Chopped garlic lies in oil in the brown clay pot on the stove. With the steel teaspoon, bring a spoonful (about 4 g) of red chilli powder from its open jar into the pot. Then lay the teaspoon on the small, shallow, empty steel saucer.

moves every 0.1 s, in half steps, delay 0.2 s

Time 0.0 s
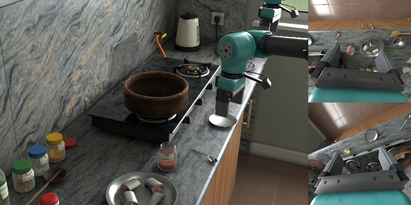C527 R615632670500600500446500416094 L558650539499600500445499416094

hold
R494508494 L499502501504496501500
R486520489500502500492 L497506503509488503500
R471540475501506499500 L494512506517474505500
R455562460503510500494 L490518510526460508500
R442578451503510500500 L488522513534448508500
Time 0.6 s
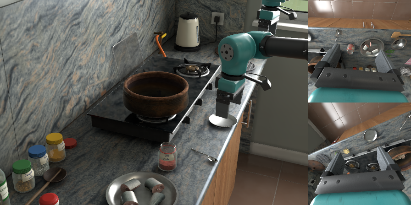C527 R613635668500600500445500417086 L558651539498600504451502413094

R438588446503510500494 L486524515540442505500
R435592441503510500500 L485524513542440502500
R433592440500508500494 L485524513545440499500
R432592441499508499500 L486526515545440496500
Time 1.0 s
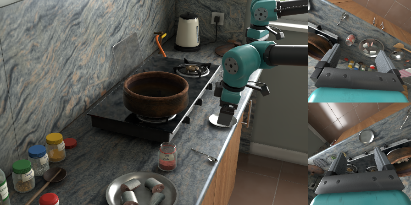C527 R601653657501600502438503421074 L555656542487595527487525404094

R432592441499506499494 L485528513544440492500
R431588442500506500500 L485530513545444487500
R429590441500506500494 L482532513546444486500
R431588442500504500500 L479534513546444486500
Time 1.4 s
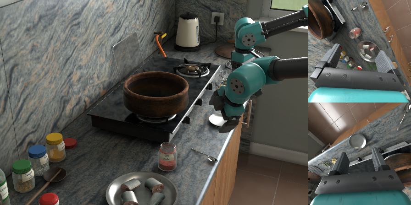C527 R586673644502600502434503425062 L552662546474583548529555422094

R428590440499504499493 L478538515548444482500
R431586442497504500500 L479538513546450480500
R436576451499504501500 L479538513543456483500
R436576451499504501494 L476540513543456483500
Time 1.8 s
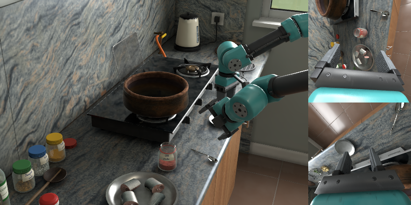C527 R569694629503600501431503427049 L547670549458566563564570469094

R432578447499504501500 L474546516546454480500
R426586444500504503494 L469554518550454476500
R426586444499504504500 L465560519553454476500
R434576448499504504500 L462564519553454479500
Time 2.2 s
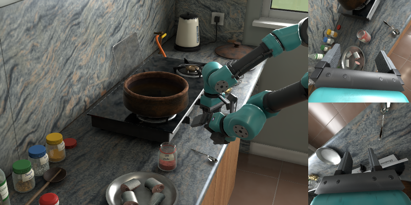C527 R556709619503600501429503429039 L542679552446552566576564512094

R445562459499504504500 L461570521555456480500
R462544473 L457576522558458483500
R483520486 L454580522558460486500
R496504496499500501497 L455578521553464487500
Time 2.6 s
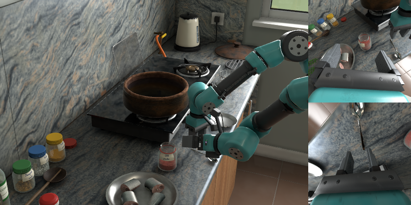C527 R543725609501600500427500432037 L533693557432535564573536558094

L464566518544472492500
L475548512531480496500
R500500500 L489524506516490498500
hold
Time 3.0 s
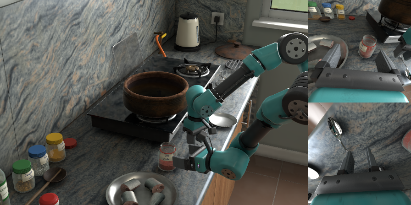C527 R541726608500600499427500432034 L525709561420519556558504582094

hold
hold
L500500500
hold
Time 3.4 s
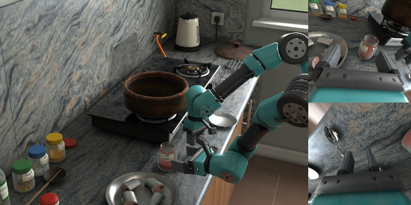C527 R541726608500600499427500432034 L524711562418517555555500583094

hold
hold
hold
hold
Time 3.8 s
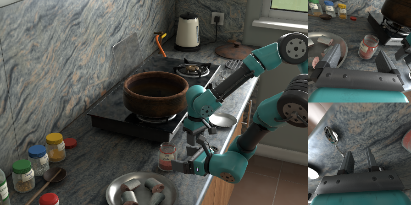C527 R541726608500600499427500432034 L524711562418518555556500583094

hold
R506498520501506501509
R514498541501512501526
R523504566500520500500
R528512581499524499527
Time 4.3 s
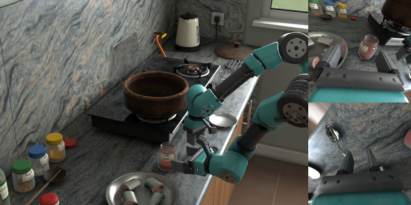C527 R542726611499600500425500434041 L524711562418518555556500583094

R529522583500524500500
R523532566500520500500
R514540541500512500500
R506540517
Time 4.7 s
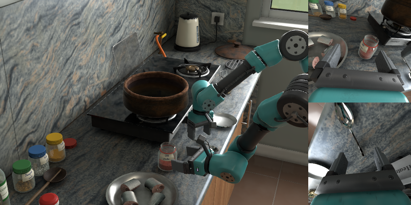C527 R548730627499600500415499447072 L524711562418518555556500583094

R503532503501502499500
R500524500
R499520499
R501522499
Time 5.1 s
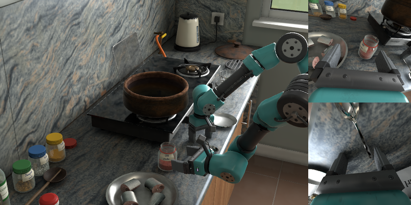C527 R549736631500600500413500451072 L524711562418517555556500583094

R500524500
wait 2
R501512499
R501502499499500501460
R501500499499500501460
R499500499501500501460
R497500497500500500460
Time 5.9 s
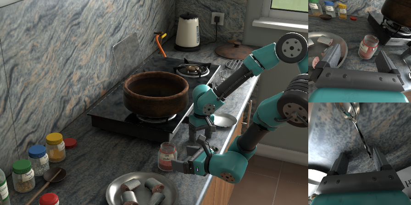C527 R550736631500600500413500451063 L524711562418518555556500583094

R499500499500500500460
R500500500500500500460
hold
hold
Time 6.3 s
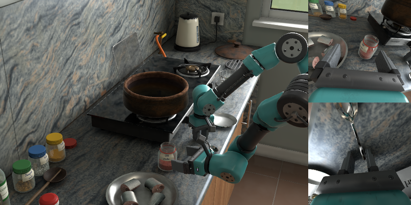C527 R549736631500600500413500451023 L524711562418518555556500583094

hold
hold
hold
R501494499
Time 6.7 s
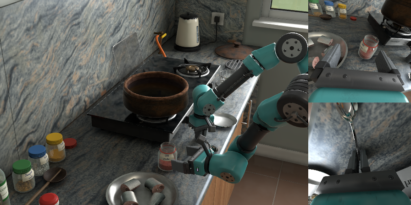C527 R549736631500600500413500451008 L524711562418518555556500583094

R506486497 L501502501
R513472495500502500500 L509508508
R518458492500506500500 L516516518
R519440488503518497500 L525524526
R518428484504532496500 L529530530
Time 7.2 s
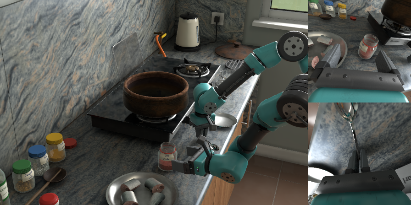C527 R551733630500600500413500451008 L524711562418518555556500583094

R514414480507546496500 L526524525
R509408479510556495500 L516516515
R506402476510562498500 L507506507
R506402476510562498500
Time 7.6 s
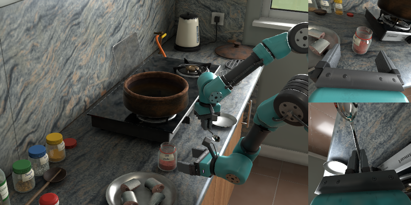C527 R555715626503600504403504478008 L530717568418517555556500583094

R506402476511562500500 L500500500
R506408479513562501500
R507418481511558503500
R507434484510550501500
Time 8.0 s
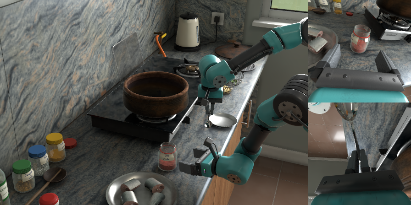C527 R556696622506599510402504519008 L531718569418517555556500583094

R504458490507534501500
R501480496503518500500
R499492499
R499498499500502500500
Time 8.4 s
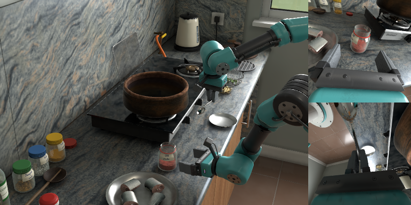C527 R557681618509598515416500554008 L531718569418518555556500583094

hold
hold
L490504507
L479508516
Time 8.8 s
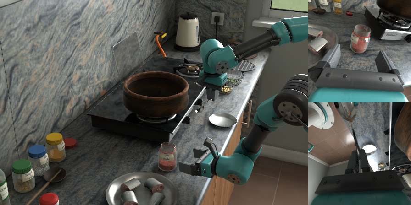C527 R557681618510598514417500556008 L531718569418518555556500583094

L464516526
L451518534
L447518535
L450514535
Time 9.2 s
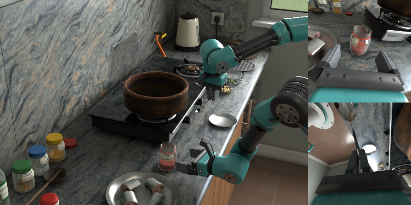C527 R557681618510598514417500556008 L526719572418517555556500583094

L456510532
L461506527
L468502519
L476502516
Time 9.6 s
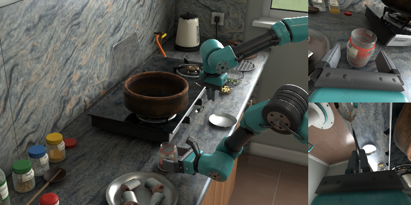C527 R557681618510598514417500556008 L514723581418518555556500583094

L485500510
L493500504
hold
hold
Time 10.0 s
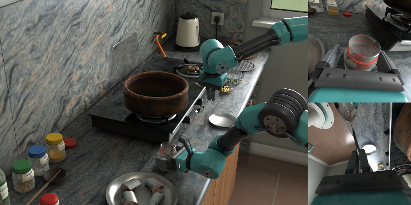C527 R557681618510598514417500556008 L510723583418518555556500583094

hold
L500500500500500500466
hold
hold
hold
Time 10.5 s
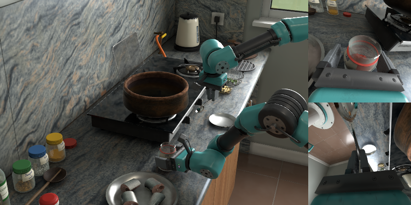C527 R557681618510598514417500556008 L509723583418518555556500583086

hold
hold
L500498500
L503492500
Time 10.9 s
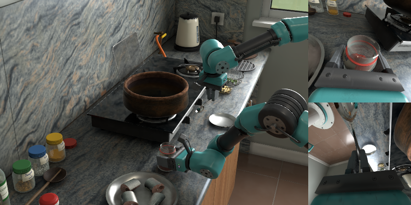C527 R557681618510598514417500556008 L509723584418518555556500583071

L507478496
L513462493
L517448488499500504500
L522442488495500509500
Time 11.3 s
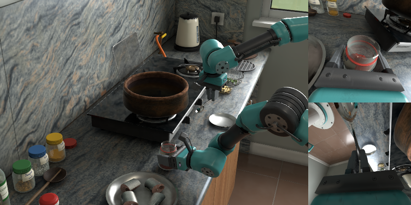C527 R557681618510598514417500556008 L511719583418518555556500583071

L522444491491498519500
L521452495484494532500
L521460498478492540500
L520462502474488545500
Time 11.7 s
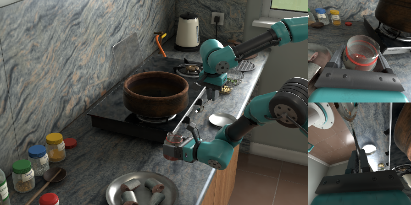C527 R557681618510598514417500556008 L515708581416512553554510583071

L520466502473486546500
L520466505471484545500
L520466502471480545500
L520466502474478545500
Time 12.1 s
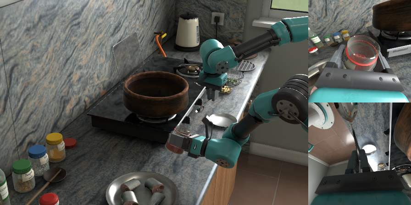C527 R557681618510598514417500556008 L520700581410490543534546582071

L520468502476476543500
L520468502474472542500
L520470499476468540500
L520470499477466539500
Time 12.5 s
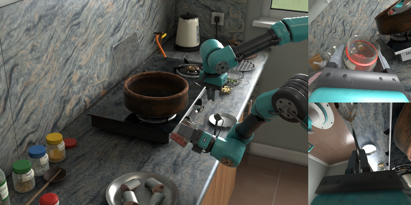C527 R557681618510598514417500556008 L525693581410468531501568574071

L517474500482468533500
L514480500485472527500
L510486501489478520500
L506492500495488511500
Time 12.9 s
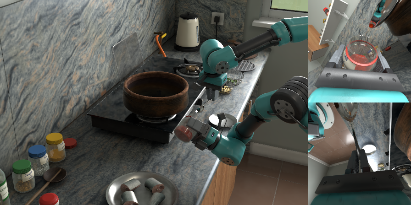C527 R557681618510598514417500556008 L528687581415449516467573560071

L503496500499494504500
L500498500
hold
hold
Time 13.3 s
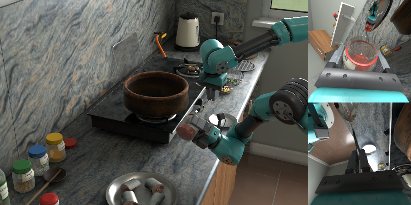C527 R557681618510598514417500556008 L529686581417445512459573555071

hold
hold
hold
R498500493504500498500
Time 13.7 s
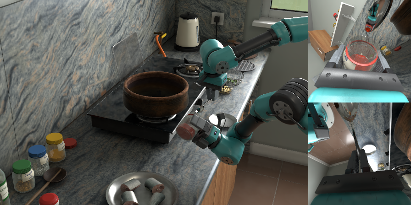C527 R557681618510598514417500556008 L529686581417445512460573555071

R497500483507500496500
R491500472511500491500
R484500465515500490500
R478502460517500488500
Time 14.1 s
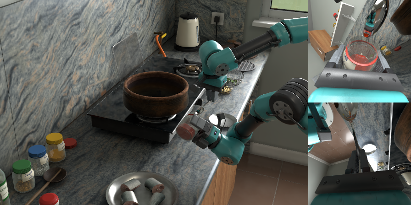C527 R557681616512598518417500556008 L529686581417445512460573555071

R476504461515500490500
R475504462514500491500
R476506464514500491500
R478508468514500491500
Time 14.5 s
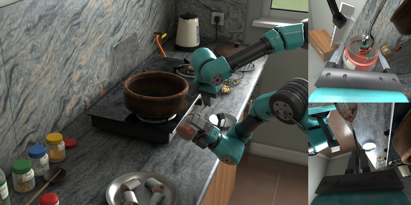C527 R551681606520593531417500556008 L529686581417445512460573555071

R481508471511500491500
R484508474508500494500
R484508476507500496500
R487508479
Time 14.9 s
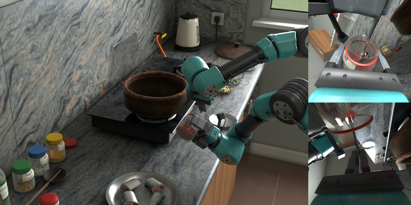C527 R547683600526589538417500556008 L529686581417445512460573555071

R488508483
R493506490497500503500
R497506494493500504500
R501506501486500509500
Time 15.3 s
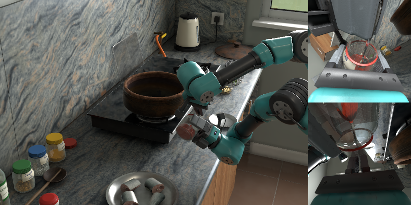C527 R544685596527588540417500556008 L529686581417445512460573555071

R502512504482500513500
R503512506479500513500
R503510503478500515500
R503512503478500515500
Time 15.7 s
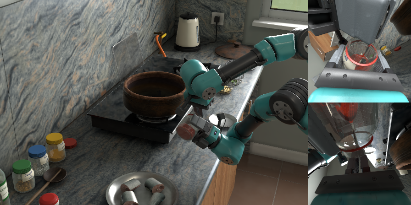C527 R545687596520593530417500556008 L529686581417445512460573555071

R500512503478500515500
R503508506482500513500
R507502513486500512500
R515498519490500507500
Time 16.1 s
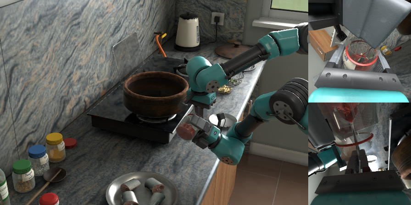C527 R545689597510598515417500556008 L529686581417445512460573555071

R518494525494500503500
R519490529
R521492531497500500500
R521492531496500502500
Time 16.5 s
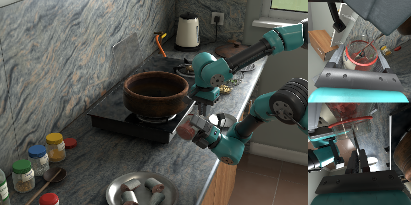C527 R548688602505599509417500556008 L529686581417445512460573555071

R521492531496500504500
R522492535496500504500
R524490536494500503500
R525494538494500503500
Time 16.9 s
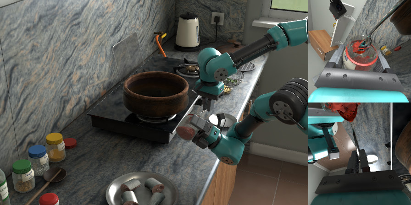C527 R553687609503600506417500556008 L529686581417445512460573555071

R525494538494500503500
R522498532494500503500
R516500524494500503500
R509500511
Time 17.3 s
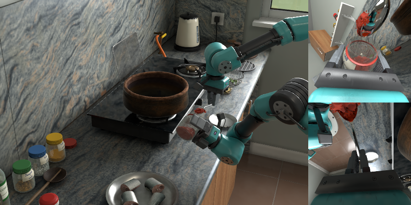C527 R558685617501600501417500556008 L529686581417445512460573555071

hold
hold
hold
hold
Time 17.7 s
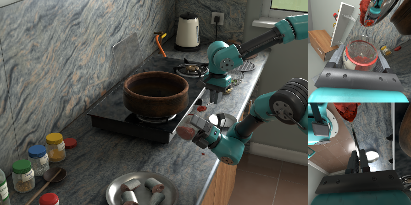C527 R560685619500600500417500556008 L529686581417445512460573555071

hold
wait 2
R496492507501504501500
R489482517501510501500 L500500500500502500500
R480470530500518503500 L496504502501506496500
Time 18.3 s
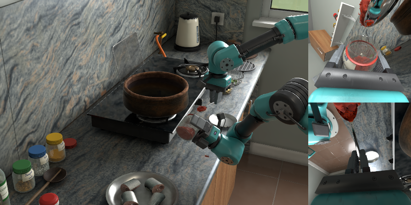C527 R560685619500600500417500556008 L529686581417445512460573555071

R469462542500524503500 L492510500505514489500
R459460552500530500500 L486518500512524478500
R451466558500536500500 L480528501518532470500
R446476562500538500500 L475534501523536461500
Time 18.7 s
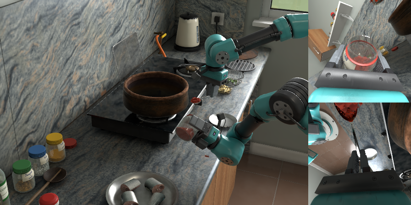C527 R556679625498600500424499565008 L528687581416448515466573559071

R444486562501538499500 L472540501526536455500
R442496561501538499500 L472540501528534453500
R441500560501538499500 L475544501530532451500
R449498554511530497500 L474542498531526450500
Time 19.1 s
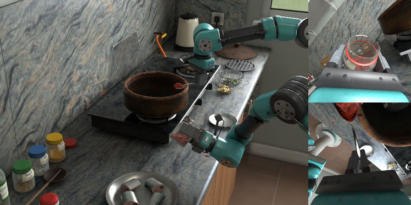C527 R544674638500600500445499584008 L523694582410469531502566575071

R460494548522518494500 L474542498533522448500
R474482536538502486500 L476538499533518448500
R485470527549488480500 L476538499530516448500
R488460519554480474500 L480538501526512455500
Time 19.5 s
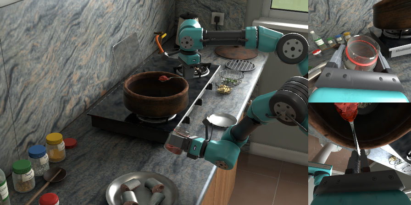C527 R533672651504599512465490593008 L517705581411497546543534584071

R488456513559478470500 L482542502522506463500
R485456505561480467500 L483546506513504474500
R484454499560482466500 L482544508505502489500
R480456492558482464500 L486540506501500496500
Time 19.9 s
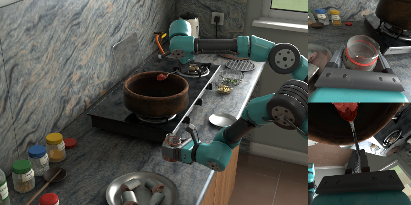C527 R530664655518584552449463578008 L513714582417515554555503583071

R478458488558482464500 L492530506
R477462481558484464500 L496520504
R475466477558486464500 L497514503
R474472472558486464500
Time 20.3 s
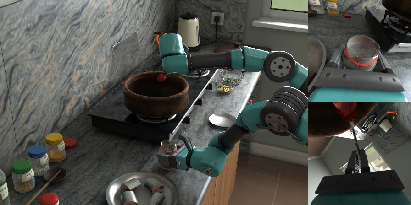C527 R526654653527548584429451551008 L510722583418518555555500583071

R477478472553488467500 L500502500
R481486474543490475500
R485492481531494482500
R493496490515496490500
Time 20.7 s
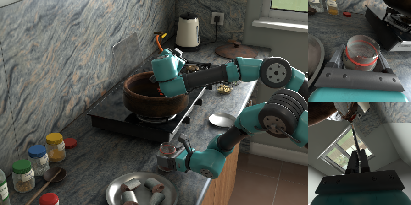C527 R521649648525509596416453527008 L510723584418518554555500583071

hold
hold
R500502500500500500500
hold
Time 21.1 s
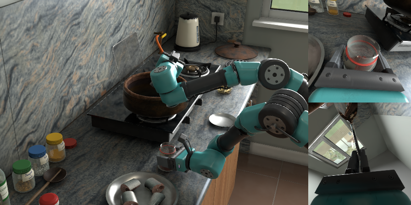C527 R519648646522493597411457517008 L510723584418518555555500583071

hold
hold
hold
hold
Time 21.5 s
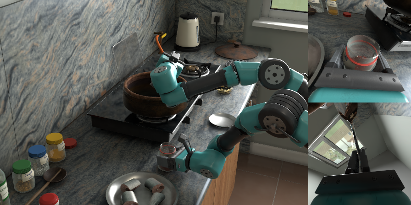C527 R519648646522493597411457517008 L510723584418518555555500583071

hold
hold
hold
hold
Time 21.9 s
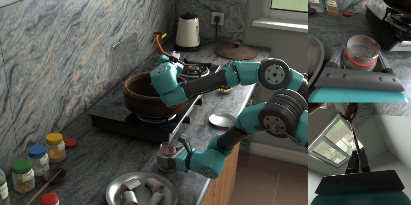C527 R519648646522493597411457517008 L510723584418518555555500583071

hold
hold
hold
hold
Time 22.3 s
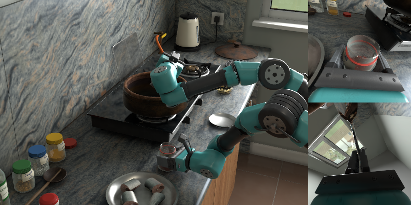C527 R519648646522493597411457517008 L510723584418517555555500583071

hold
hold
hold
hold
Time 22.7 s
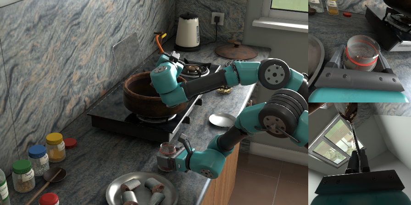C527 R519648646522493597411457517008 L510723584418518555555500583071

hold
hold
hold
hold
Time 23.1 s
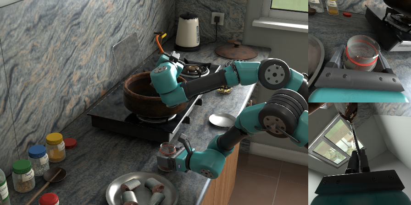C527 R519648646522493597411457517008 L510723584418518555555500583071

hold
hold
hold
hold
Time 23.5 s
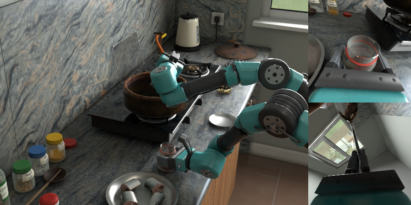C527 R519648646522493597411457517008 L510723584418518555555500583071

hold
hold
hold
hold
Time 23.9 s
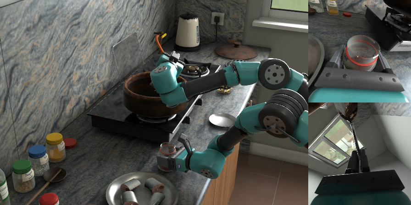C527 R519648646522493597411457517008 L510723584418517555555500583071

hold
hold
hold
R500498500 L500500500500500500523
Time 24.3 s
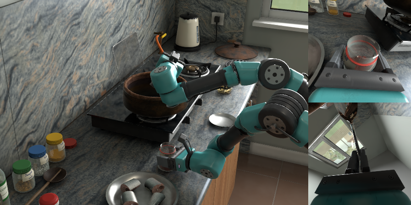C527 R519648646522493597411457517008 L510723584418518555555500583071

R507492501496498496500 L500502500
R521486504490494493500
R547480511477488489500
R570482517466484487500
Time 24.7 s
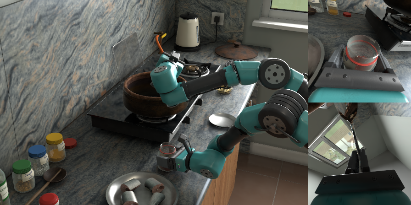C527 R520648646522493597410459517008 L510723583418518555555500583080

R593492522454486490500
R605512525447488492500
R608536531445492494500 L504498498
R606558537443498499500 L510498493
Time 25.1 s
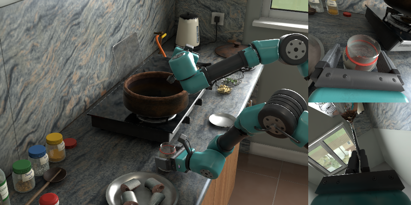C527 R537645650511520597405472516008 L510723584418517555555500583094

R599576538443506502500 L524496484
R587586536448510503500 L538492475
R582596539451514506500 L546482466
R573600539455518507500 L547474462
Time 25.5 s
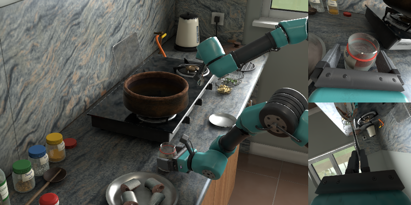C527 R559659658511557581405481526008 L513723581418517555555500583094

R566604538456520508500 L546462461
R562606537458522510500 L543454461
R560608538459528511500 L532456467
R555608535461530512500 L519470477
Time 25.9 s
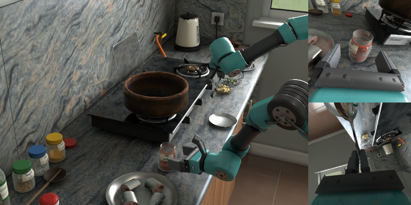C527 R573678665516579559410487541008 L522718574418518555556500583094

R552608535464532515500 L511486488
R549610535465536516500 L504494496
R542604531471534516500
R532594525478530515500
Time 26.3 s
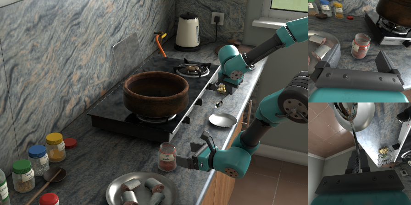C527 R586702673517594529422494563008 L528711568418517555556500583094

R519576515488520510500
R509562508493508504500
R506546503497502503500
R501534499
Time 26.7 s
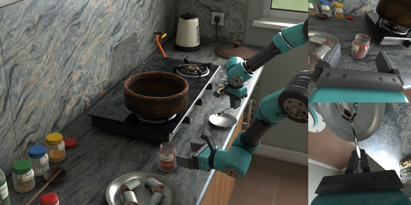C527 R593723679511599509438500579008 L528710568418518555555500583094

R500518500
R499510501
hold
hold
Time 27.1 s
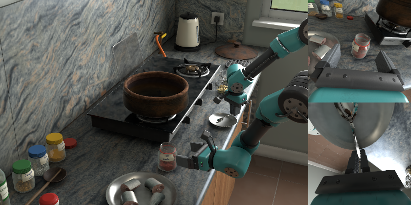C527 R594731679510599508439500579008 L528710568418517555555500583094

hold
hold
hold
hold
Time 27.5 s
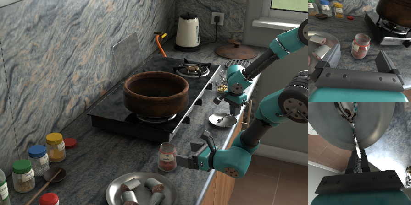C527 R593731679510599508439500579008 L528710568418517555555500583094

hold
R500504500
R500508500
R500508500
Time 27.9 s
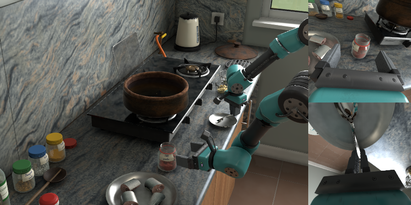C527 R593731679510599508439500579008 L528710568418517555555500583094

R501506499500500500522
hold
hold
hold
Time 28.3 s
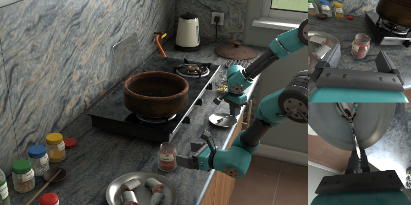C527 R594732679509599508439500579015 L528710568418517555555500583094

R500502500
hold
R500500500
R500494500
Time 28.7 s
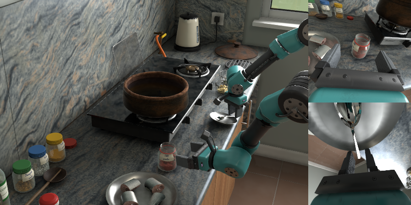C527 R594732679510599508439500579030 L528710568418517555555500583094

R500482500
R501466499
R506450494500500500517
R514434488
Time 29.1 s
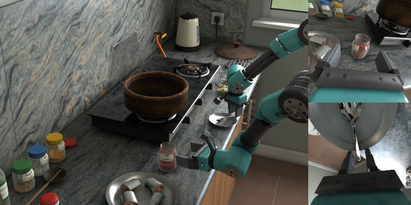C527 R594730679510599508439500579030 L528710568418517555555500583094

R521426481500500500526
R523432475
R522446477
R515464484
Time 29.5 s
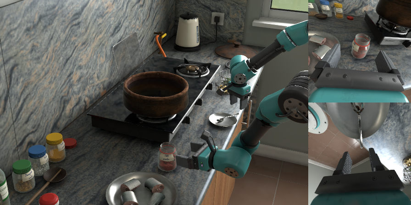C527 R597715676509599508439499579057 L528710568418517555555500583094

R508482494
hold
hold
R500500500
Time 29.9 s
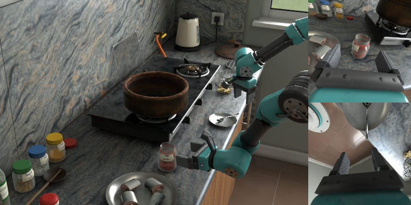C527 R600709673510599508439500579060 L528710568418517555555500583094

hold
hold
hold
hold
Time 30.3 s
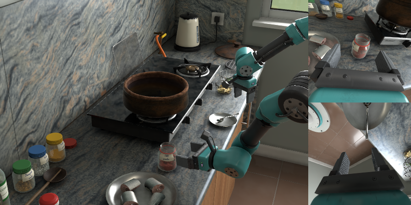C527 R600709673510599508439500579060 L528710568418517555555500583094

hold
hold
hold
hold
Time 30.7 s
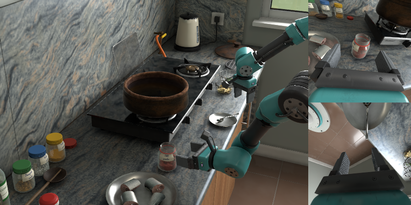C527 R600709673510599508439500579060 L528710568418517555555500583094

hold
hold
hold
hold
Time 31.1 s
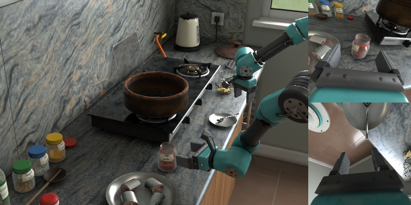C527 R600709673510599508439500579060 L528710568418517555555500583094

hold
hold
hold
hold
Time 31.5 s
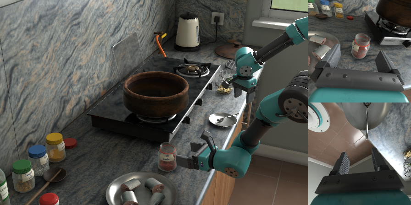C527 R600709673510599508439500579060 L528710568418517555555500583094

hold
hold
hold
hold
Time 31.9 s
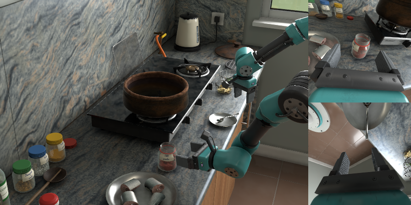C527 R600709673510599508439500579060 L528710568418517555555500583094

hold
hold
hold
hold
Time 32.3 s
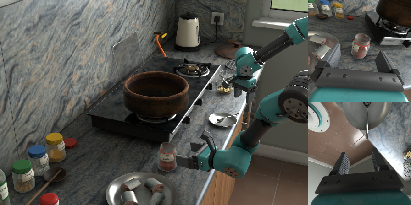C527 R600709673510599508439500579060 L528710568418517555555500583094

hold
hold
hold
hold
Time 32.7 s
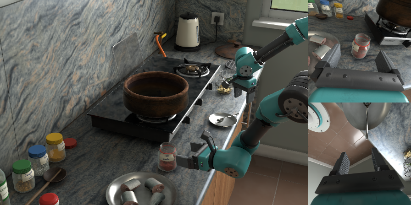C527 R600709673510599508439500579060 L528710568418517555555500583094

hold
hold
hold
hold
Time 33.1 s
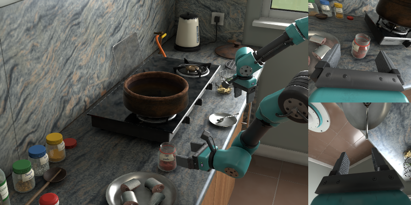C527 R600709673510599508439500579060 L528710568418517555555500583094

hold
hold
hold
hold
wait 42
done
